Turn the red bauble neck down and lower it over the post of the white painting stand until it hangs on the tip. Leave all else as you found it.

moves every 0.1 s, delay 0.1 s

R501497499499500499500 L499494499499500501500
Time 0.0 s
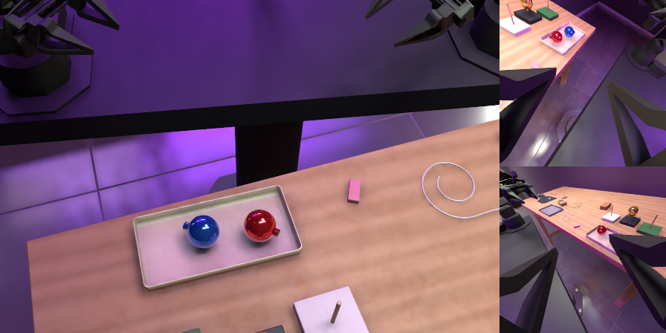C554 R453634401587533464469481407066 L557640414425548455442486580066

R506496494500500500500
R514496486502499501500
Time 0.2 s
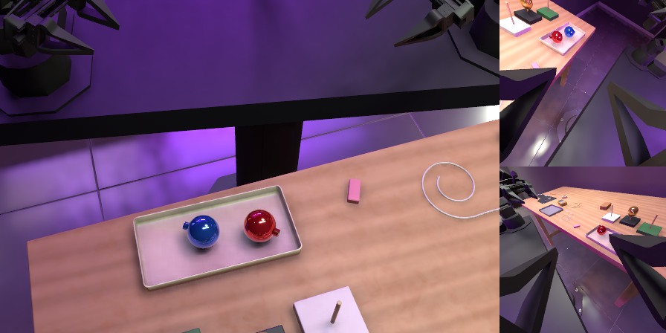C554 R453634401587533464469481407066 L557640414425548455442486580066

R525500475507498505500
R534505465514496510500 L499494499
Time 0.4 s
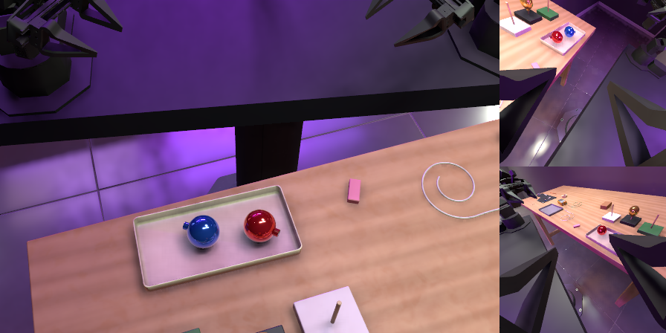C554 R455634400587535465470482406066 L557640414425549455442486580066

R542513457518496515500
R548520452520496518500
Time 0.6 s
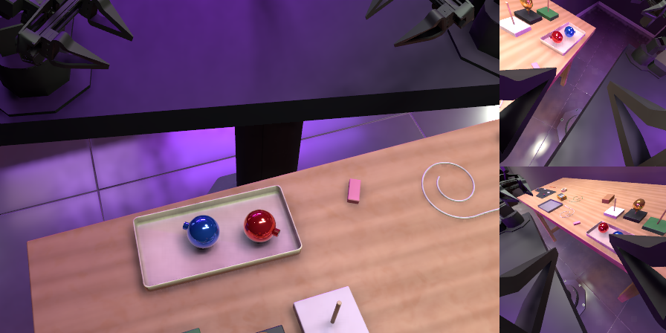C554 R460635395585543470472488405066 L557640414425549455442486580066

R552527449519497520500
R554532449518497522500
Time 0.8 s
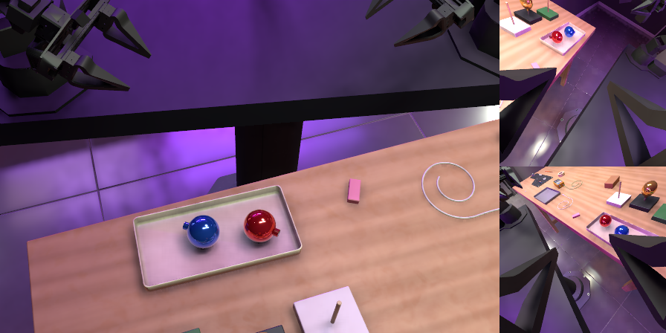C554 R467639388581554477475497403066 L557640414425549455442486580066

R553535449515499523500
R551536449513500524500
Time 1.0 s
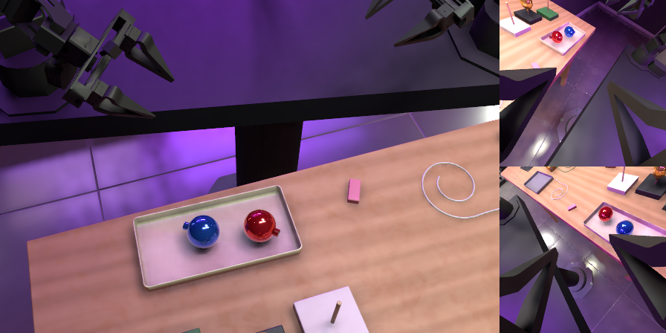C554 R476644380573566484475505403066 L557640414425549455442486580066

R550538450510502525500
R548540450507504527500
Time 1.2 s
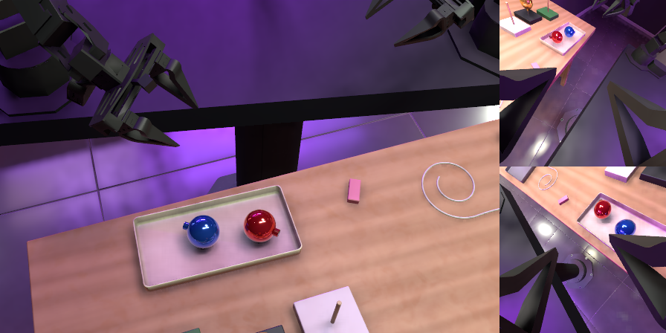C554 R484650372564576489473509404066 L557640414425549455442486580066

R545541454503505526500
R540539459499506524500
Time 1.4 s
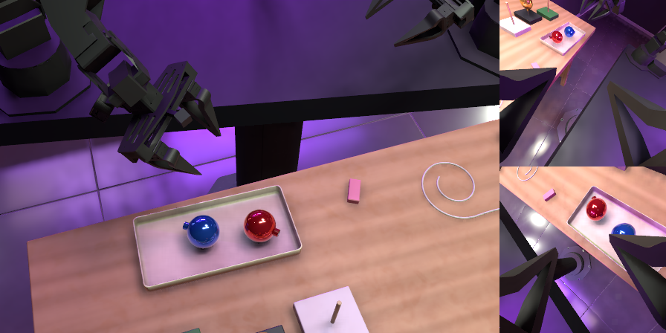C554 R491657365551585492469509405066 L557640414425549455442486580066

R533532467497505518500
R526523476496503511500
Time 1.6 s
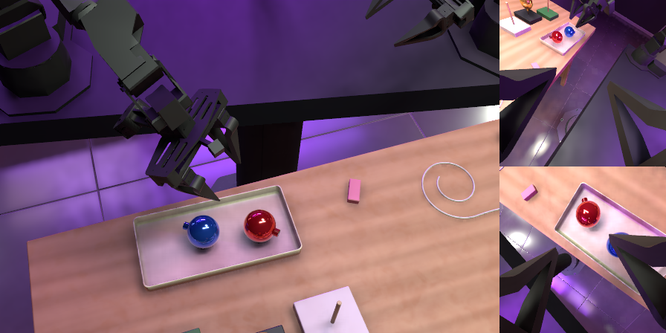C554 R497664359539592490465505407066 L557640414425549455442486580066

R519513485
hold
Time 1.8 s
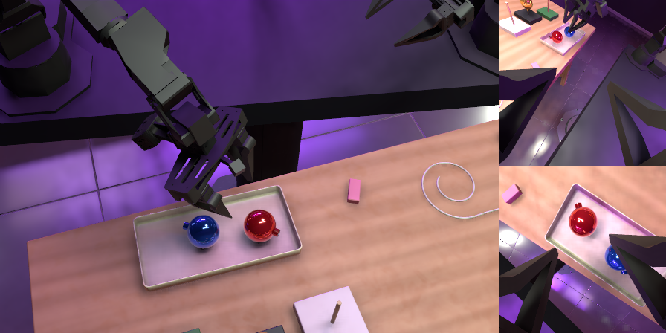C554 R500669356533594488463501407066 L557640414425549455442486580066

R507497495498500500500
hold
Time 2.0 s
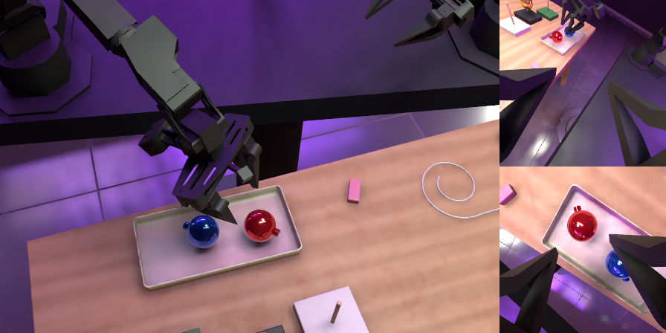C554 R502671355531594488463500407066 L557640414425549455442486580066

hold
R506496496499499499500
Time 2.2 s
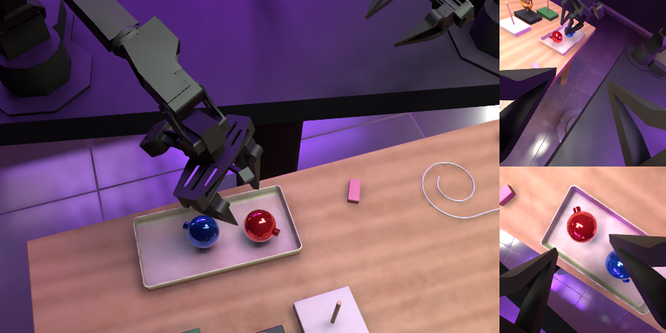C554 R502671355531594487463500407066 L557640414425549455442486580066

R510501494499498500500
R514508492499497500500
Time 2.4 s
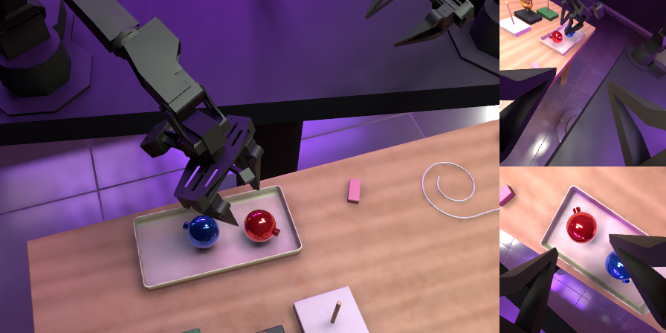C554 R502671354531594487463500407066 L557640414425548455442486580066

R516513491499496500500
R516516492
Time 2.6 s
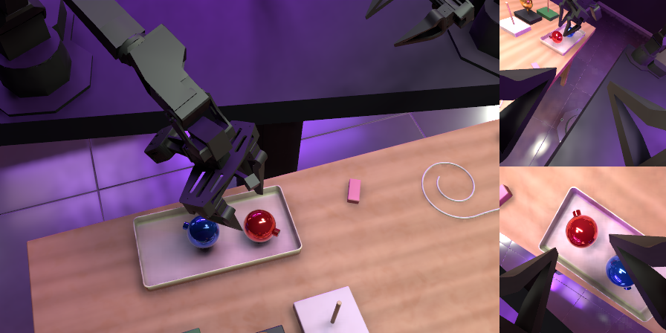C554 R504674354530595488464500407066 L557640414425548455442486580066

R516517493499497499500
R515514494
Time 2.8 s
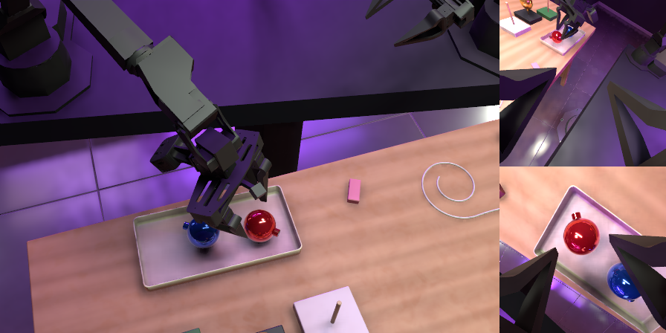C554 R506678353530595489466500406066 L557640414425548455442486580066

R513509495
R510502495
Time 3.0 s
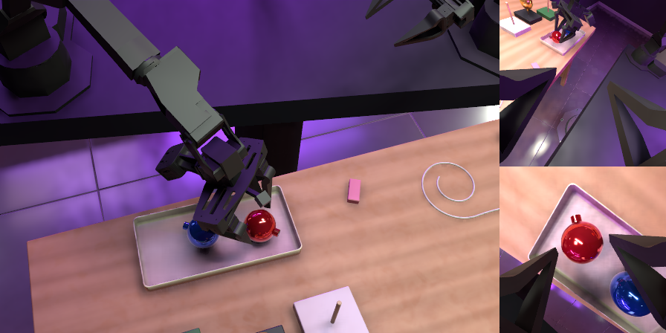C554 R507681352529595490467500406066 L557640414425548455442486580066

hold
hold
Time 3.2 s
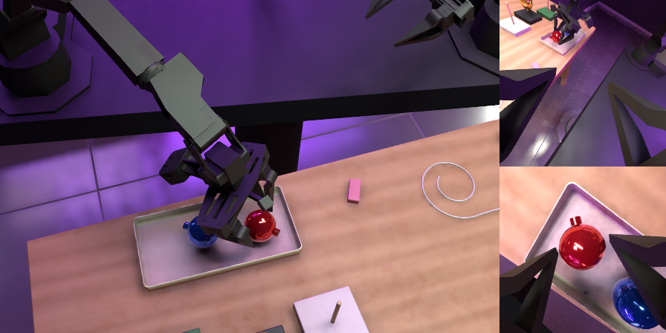C554 R508683352529595490467500406066 L557640414425548455442486580066

hold
R506491497499500497478
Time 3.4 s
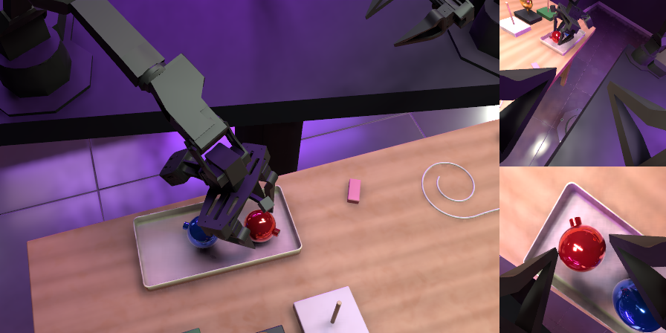C554 R508683352529595490467500406066 L557640414425548455442486580066

hold
hold
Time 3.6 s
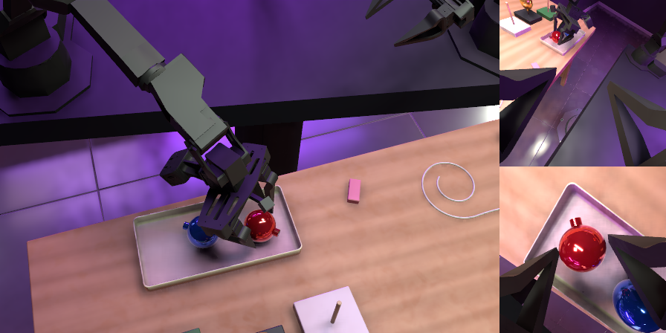C554 R508683352530595490467500406050 L557640414425548455442486580066

R504492496498500498492
R504492496
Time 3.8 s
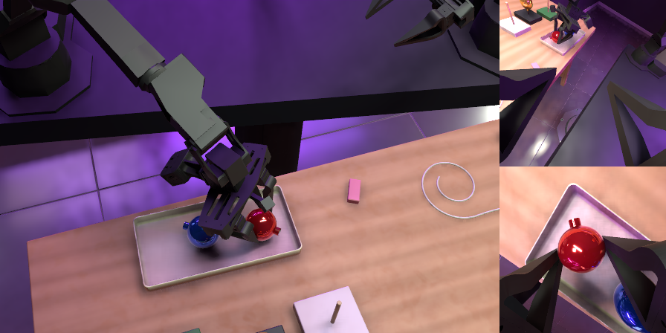C554 R508683352530595490467501406048 L557640414425548455442486580066

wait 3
R503474496
R503456494496499497500
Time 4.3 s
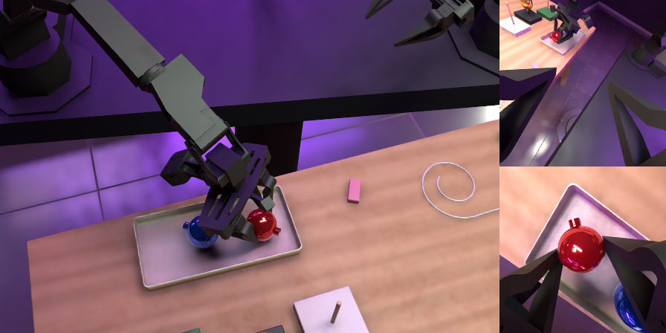C554 R508683352530595490467500406048 L557640414425548455442486580066

R506439490490493500500
R511427483482484502500
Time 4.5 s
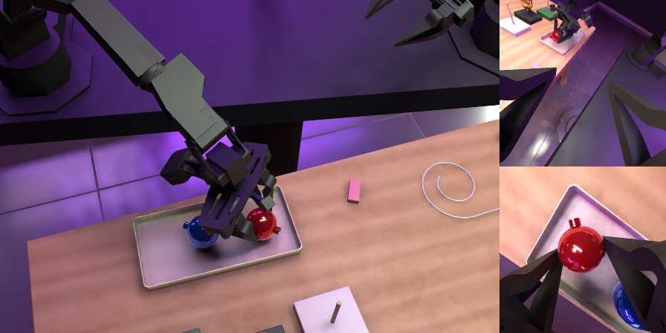C554 R508682352529595491468501405048 L557640414425548455442486580066

R516430478474472508500
R519442475468463514500
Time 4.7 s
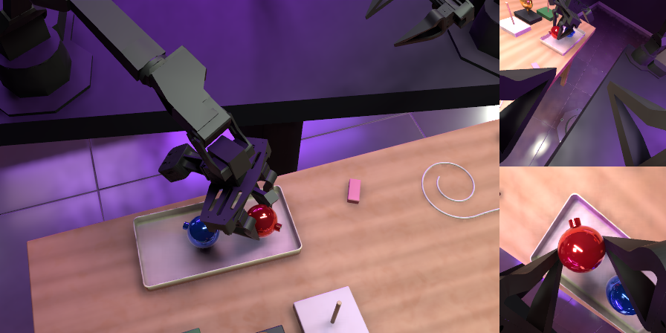C554 R509677350527596488473495404048 L557640414425548455442486580066

R520449472463458518500
R521457469462457522500
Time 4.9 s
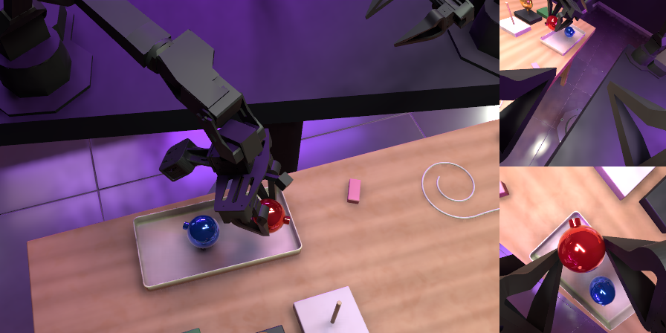C554 R511668347524594478493479402048 L557640414425548455442486580066

R522461467462457525500
R523462466462458526500
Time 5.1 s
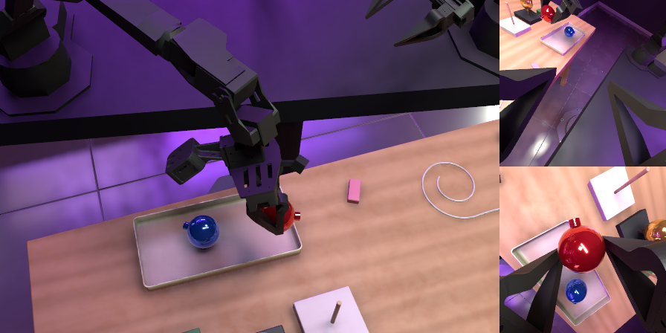C554 R514663342521591464520460410048 L557640414425548455442486580066

R524465465462460528500
R527467463461461530500
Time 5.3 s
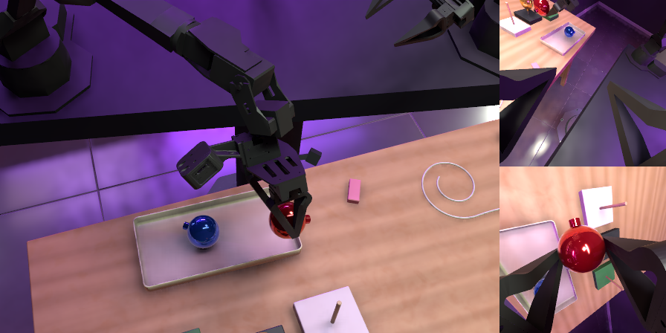C554 R517658337518585451546449428048 L557640414425548455442486580066

R528469462461463532500
R527470462460465534500
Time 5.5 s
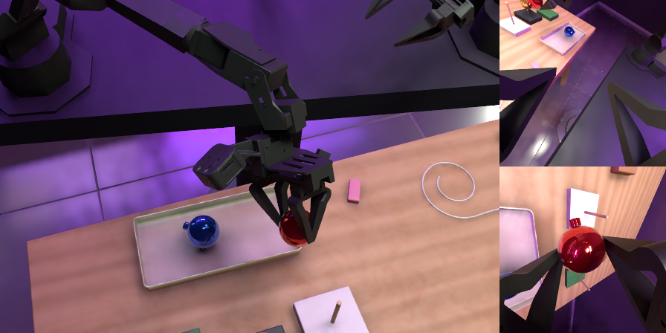C554 R521655332517577439569446451048 L557640414425548455442486580066

R526473464460468535500
R525477467461470536500
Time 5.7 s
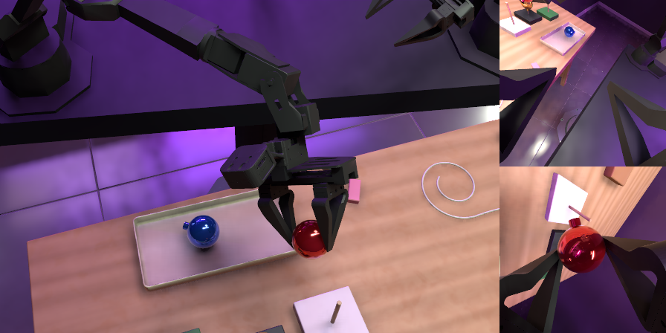C554 R525652326518566427586453478048 L557640414425548455442486580066

R522483470464475534500
R518488472469480529500
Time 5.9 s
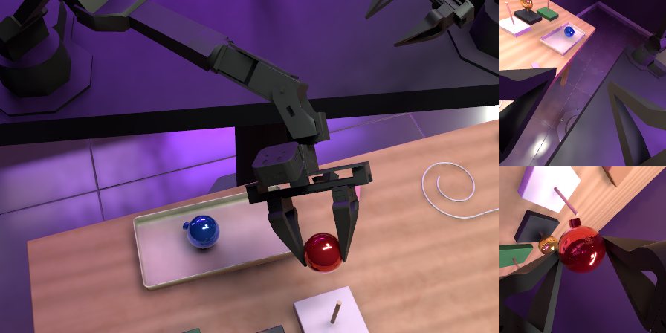C554 R529650321519553418595469502048 L557640414425548455442486580066

R514493478478487519500
R509496483486493510500
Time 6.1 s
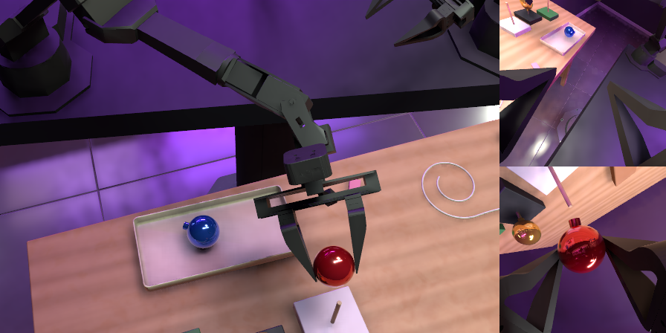C554 R532650317521542412598489518048 L557640414425548455442486580066

R505494489
hold
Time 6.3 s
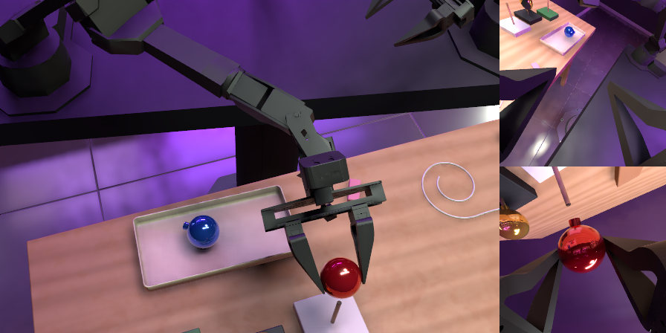C554 R534652314523536410597499524048 L557640414425548455442486580066

hold
hold
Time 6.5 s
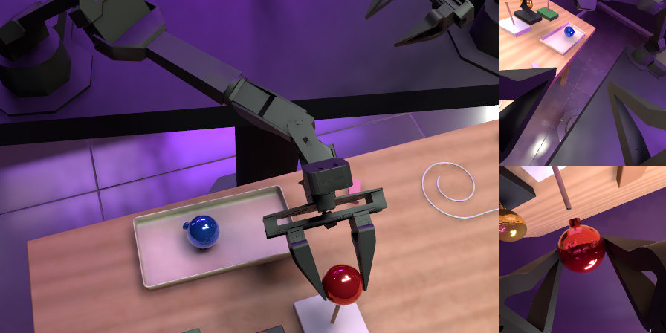C554 R534653313523535409597500525048 L557640414425548455442486580066

R502487496496498500500
R503488495495497502500
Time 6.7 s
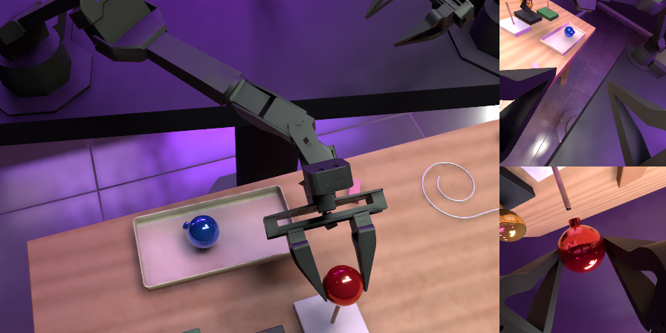C554 R534653313523535409597500525048 L557640414425548455442486580066

R504489496494497504500
R505488499494497504500
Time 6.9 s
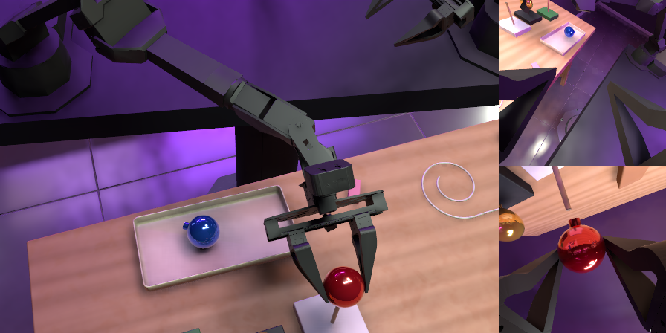C554 R535653312524534409596503526048 L557640414425548455442486580066

R505487500495497503500
hold
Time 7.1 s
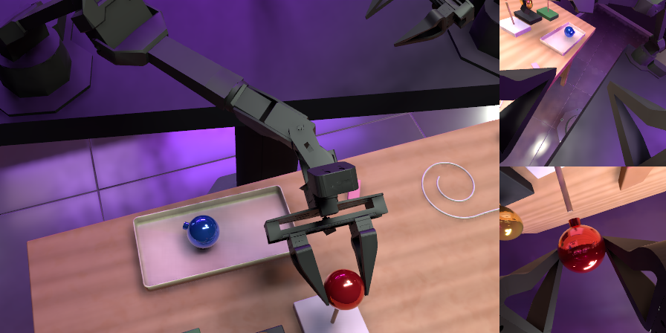C554 R535654312524533409596507527048 L557640414425548455442486580066

hold
hold
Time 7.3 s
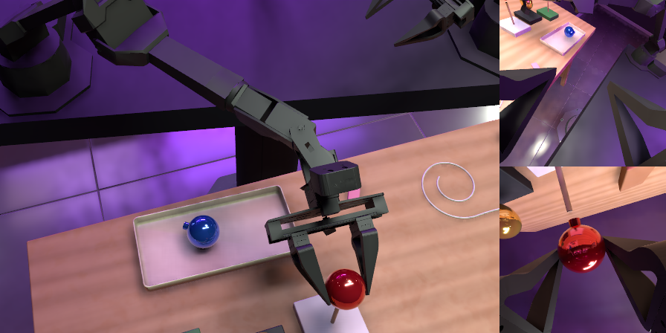C554 R535654312524533409596508528048 L557640414425548455442486580066

R500488499498500498500
R498489497499500498500
R498490496
R497491496
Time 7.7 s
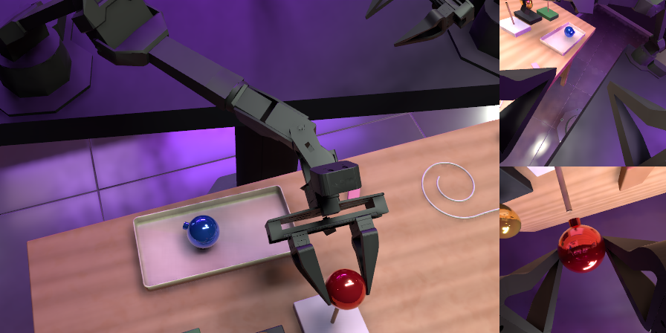C554 R535654312524532409596508528048 L557640414425548455442486580066

hold
hold
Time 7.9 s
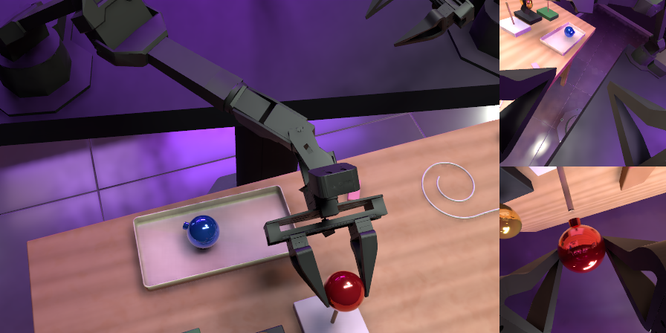C554 R535654311524533409596508528048 L557640414425548455442486580066

R500490499
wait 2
R500490501499500499500
R501491503
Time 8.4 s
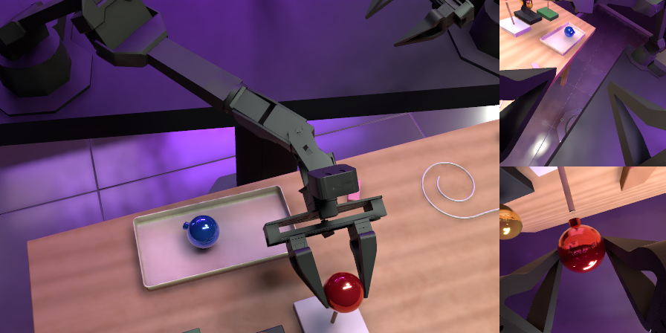C554 R535654311524533409596508528048 L557640414425548455442486580066

R502492503
R503493503
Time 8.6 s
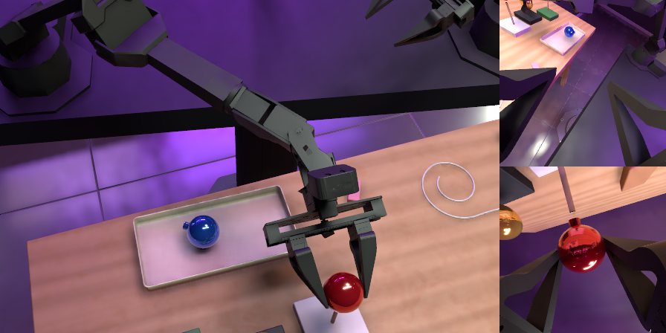C554 R535655311524533409596508528048 L557640414425548455442486580066

R502494502
R501496501
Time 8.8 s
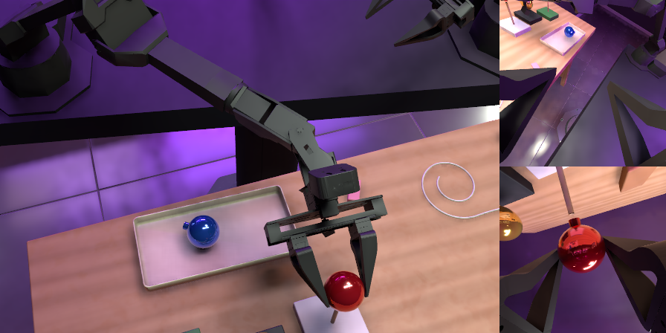C554 R535655312524533409596508528048 L557640414425548455442486580066

R500494500499500499500
hold
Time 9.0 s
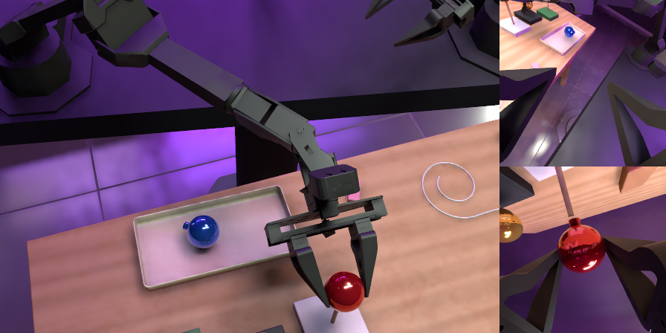C554 R535655312524533409596507528048 L557640414425548455442486580066

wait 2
R498494500499500500500
R497495500499501500500
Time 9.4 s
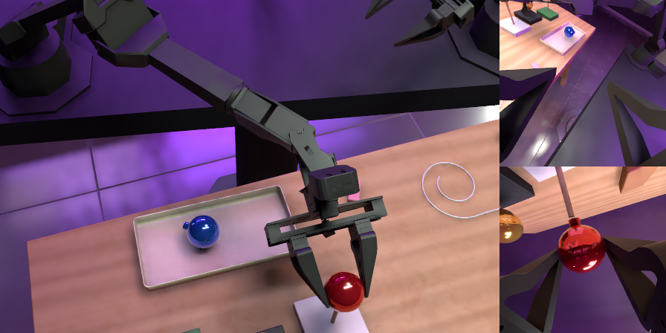C554 R535655312524533409596507528048 L557640414425548455442486580066

R497494499499501500500
R498492498499500500500
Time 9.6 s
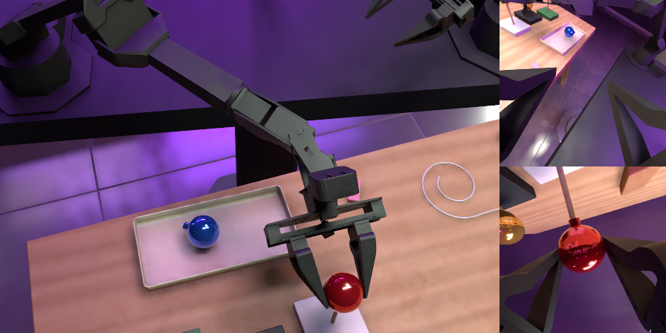C554 R535656312524533409596508528048 L557640414425548455442486580066

R499493498
R500496498
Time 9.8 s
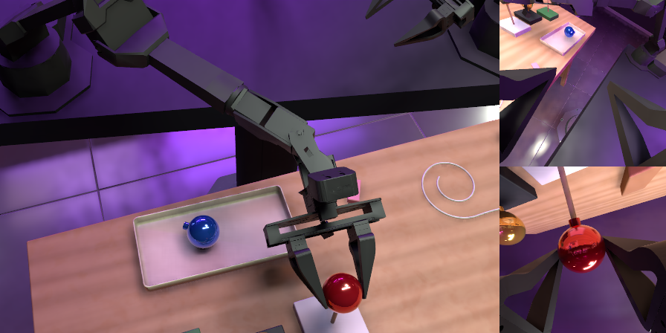C554 R535657312523534409596508528048 L557640414425548455442486580066

R501501499
R503507501
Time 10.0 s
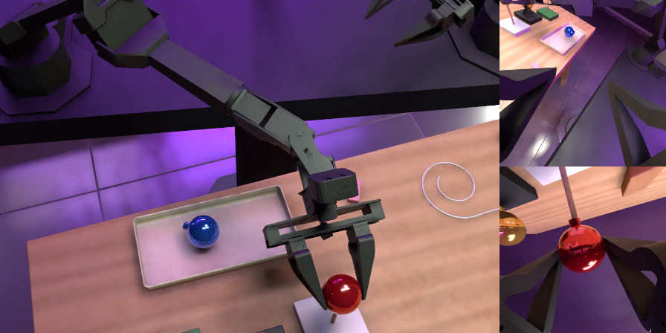C554 R534657312523534409596509528048 L557640414425548455442486580066

R503512501499500499500
R503517501
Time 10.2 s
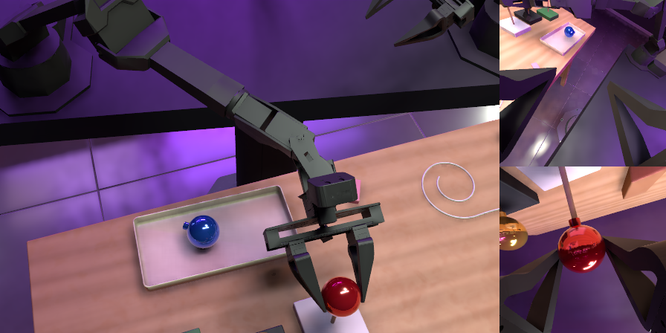C554 R535659312523534409596508527048 L557640414425548455442486580066

R503519501
R502517501
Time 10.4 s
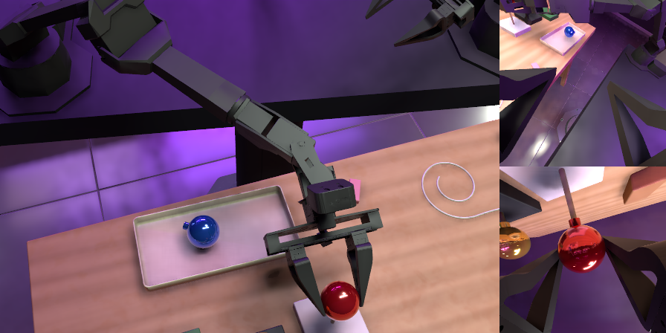C554 R535663312523534409596508527048 L557640414425548455442486580066

R502513501499499501500
R502508501
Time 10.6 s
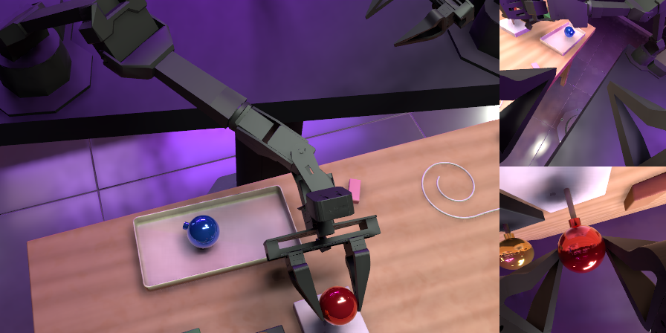C554 R535667312523534409596508527048 L557640414425548455442486580066

R502503501
hold
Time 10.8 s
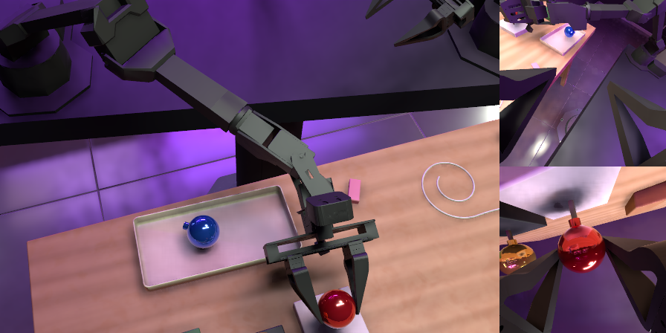C554 R535669312522534409596509527048 L557640414425548455442486580066

hold
R502496501499500499518
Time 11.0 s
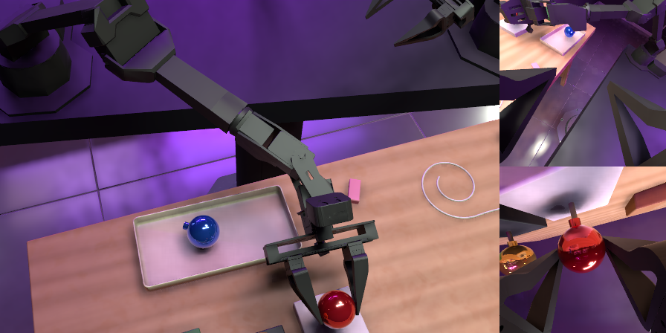C554 R535670312522534409596509527048 L557640414425548455442486580066

hold
hold
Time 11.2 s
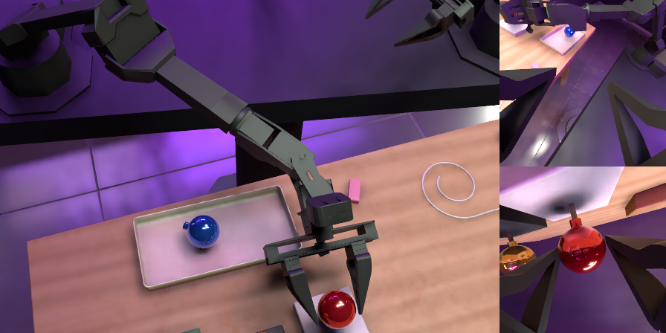C554 R535670312522534409596509527065 L557640414425548455442486580066

hold
R501480505
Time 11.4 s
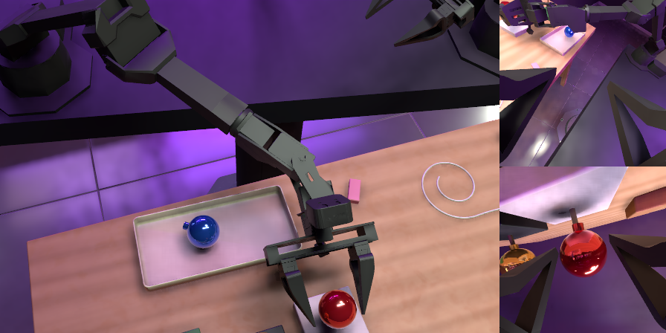C554 R535671312522534409596509527066 L557640414425548455442486580066

R498461514497500497500
R495444525496500496500
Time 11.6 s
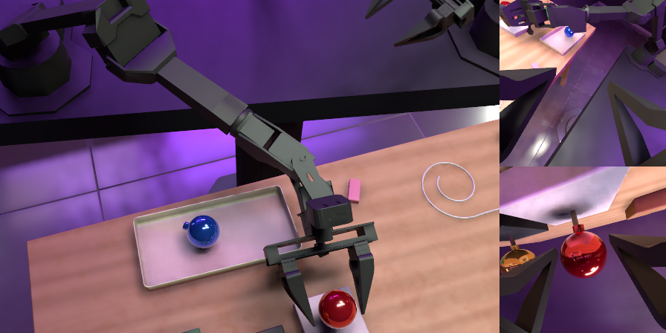C554 R535672312522535409596510527066 L557640414425548455442486580066

R493422535495500494500
R493413539
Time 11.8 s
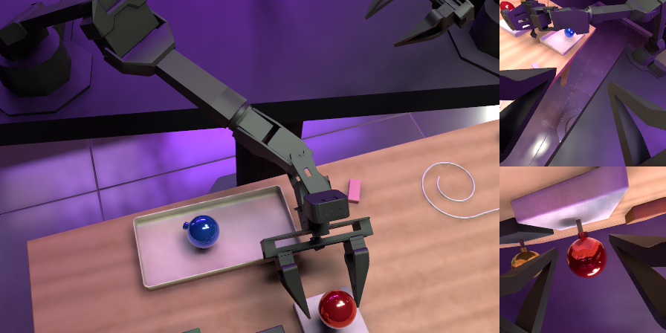C554 R533671316521536409596510527066 L557640414425548455442486580066

R492421537496500494500
R493435529
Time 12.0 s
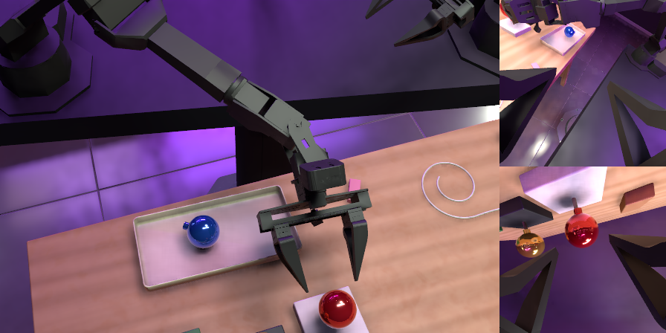C554 R532662322522535409596509527066 L557640414425548455442486580066

hold
R496459509
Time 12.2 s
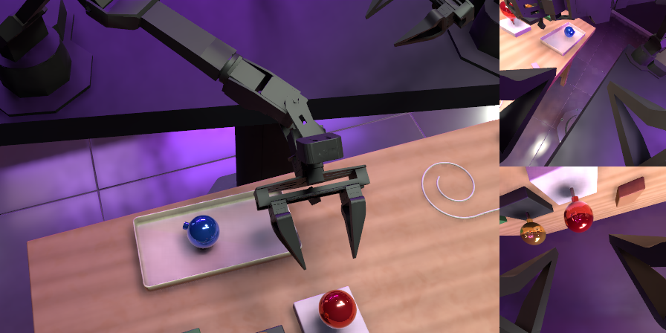C554 R531657327522534409596509527066 L557640414425548455442486580066

hold
R498467502
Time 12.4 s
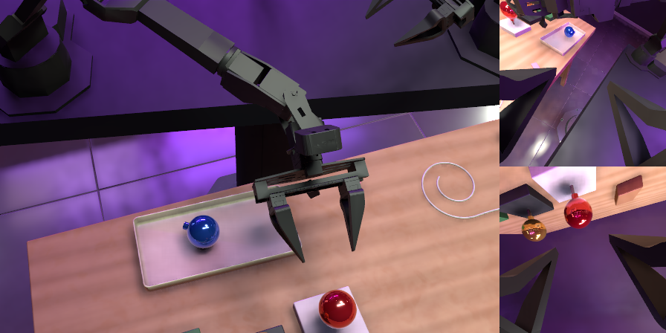C554 R531656328522535409596509527066 L557640414425548455442486580066

hold
hold
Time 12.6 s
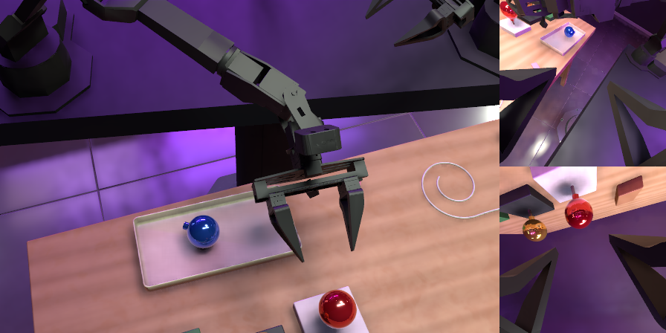C554 R530656328522535409596509527066 L557640414425548455442486580066

hold
hold
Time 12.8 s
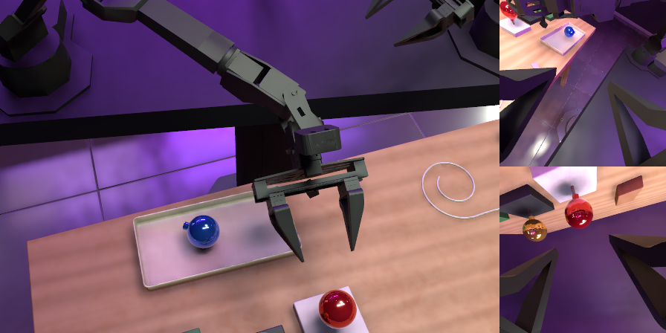C554 R530656328522535409596509527066 L557640414425548455442486580066

hold
hold
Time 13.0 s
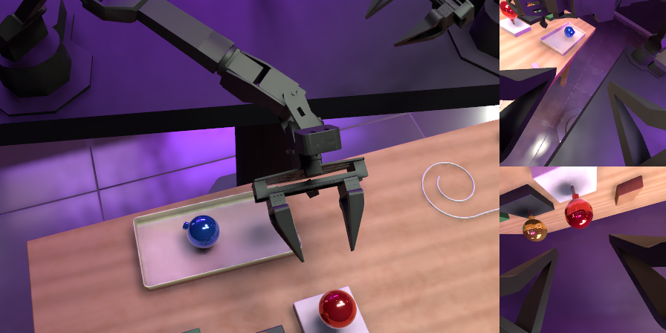C554 R530656328522535409596509527066 L557640414425548455442486580066

hold
hold
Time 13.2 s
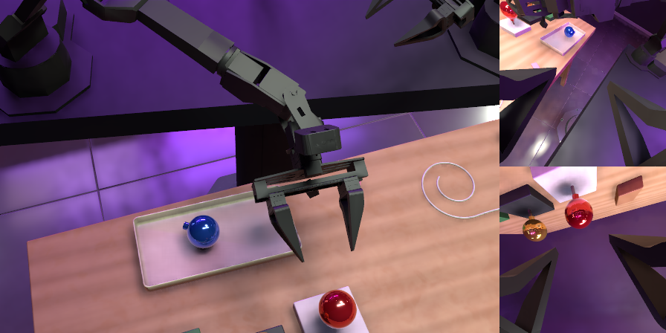C554 R530656328522535409596509527066 L557640414425548455442486580066

done
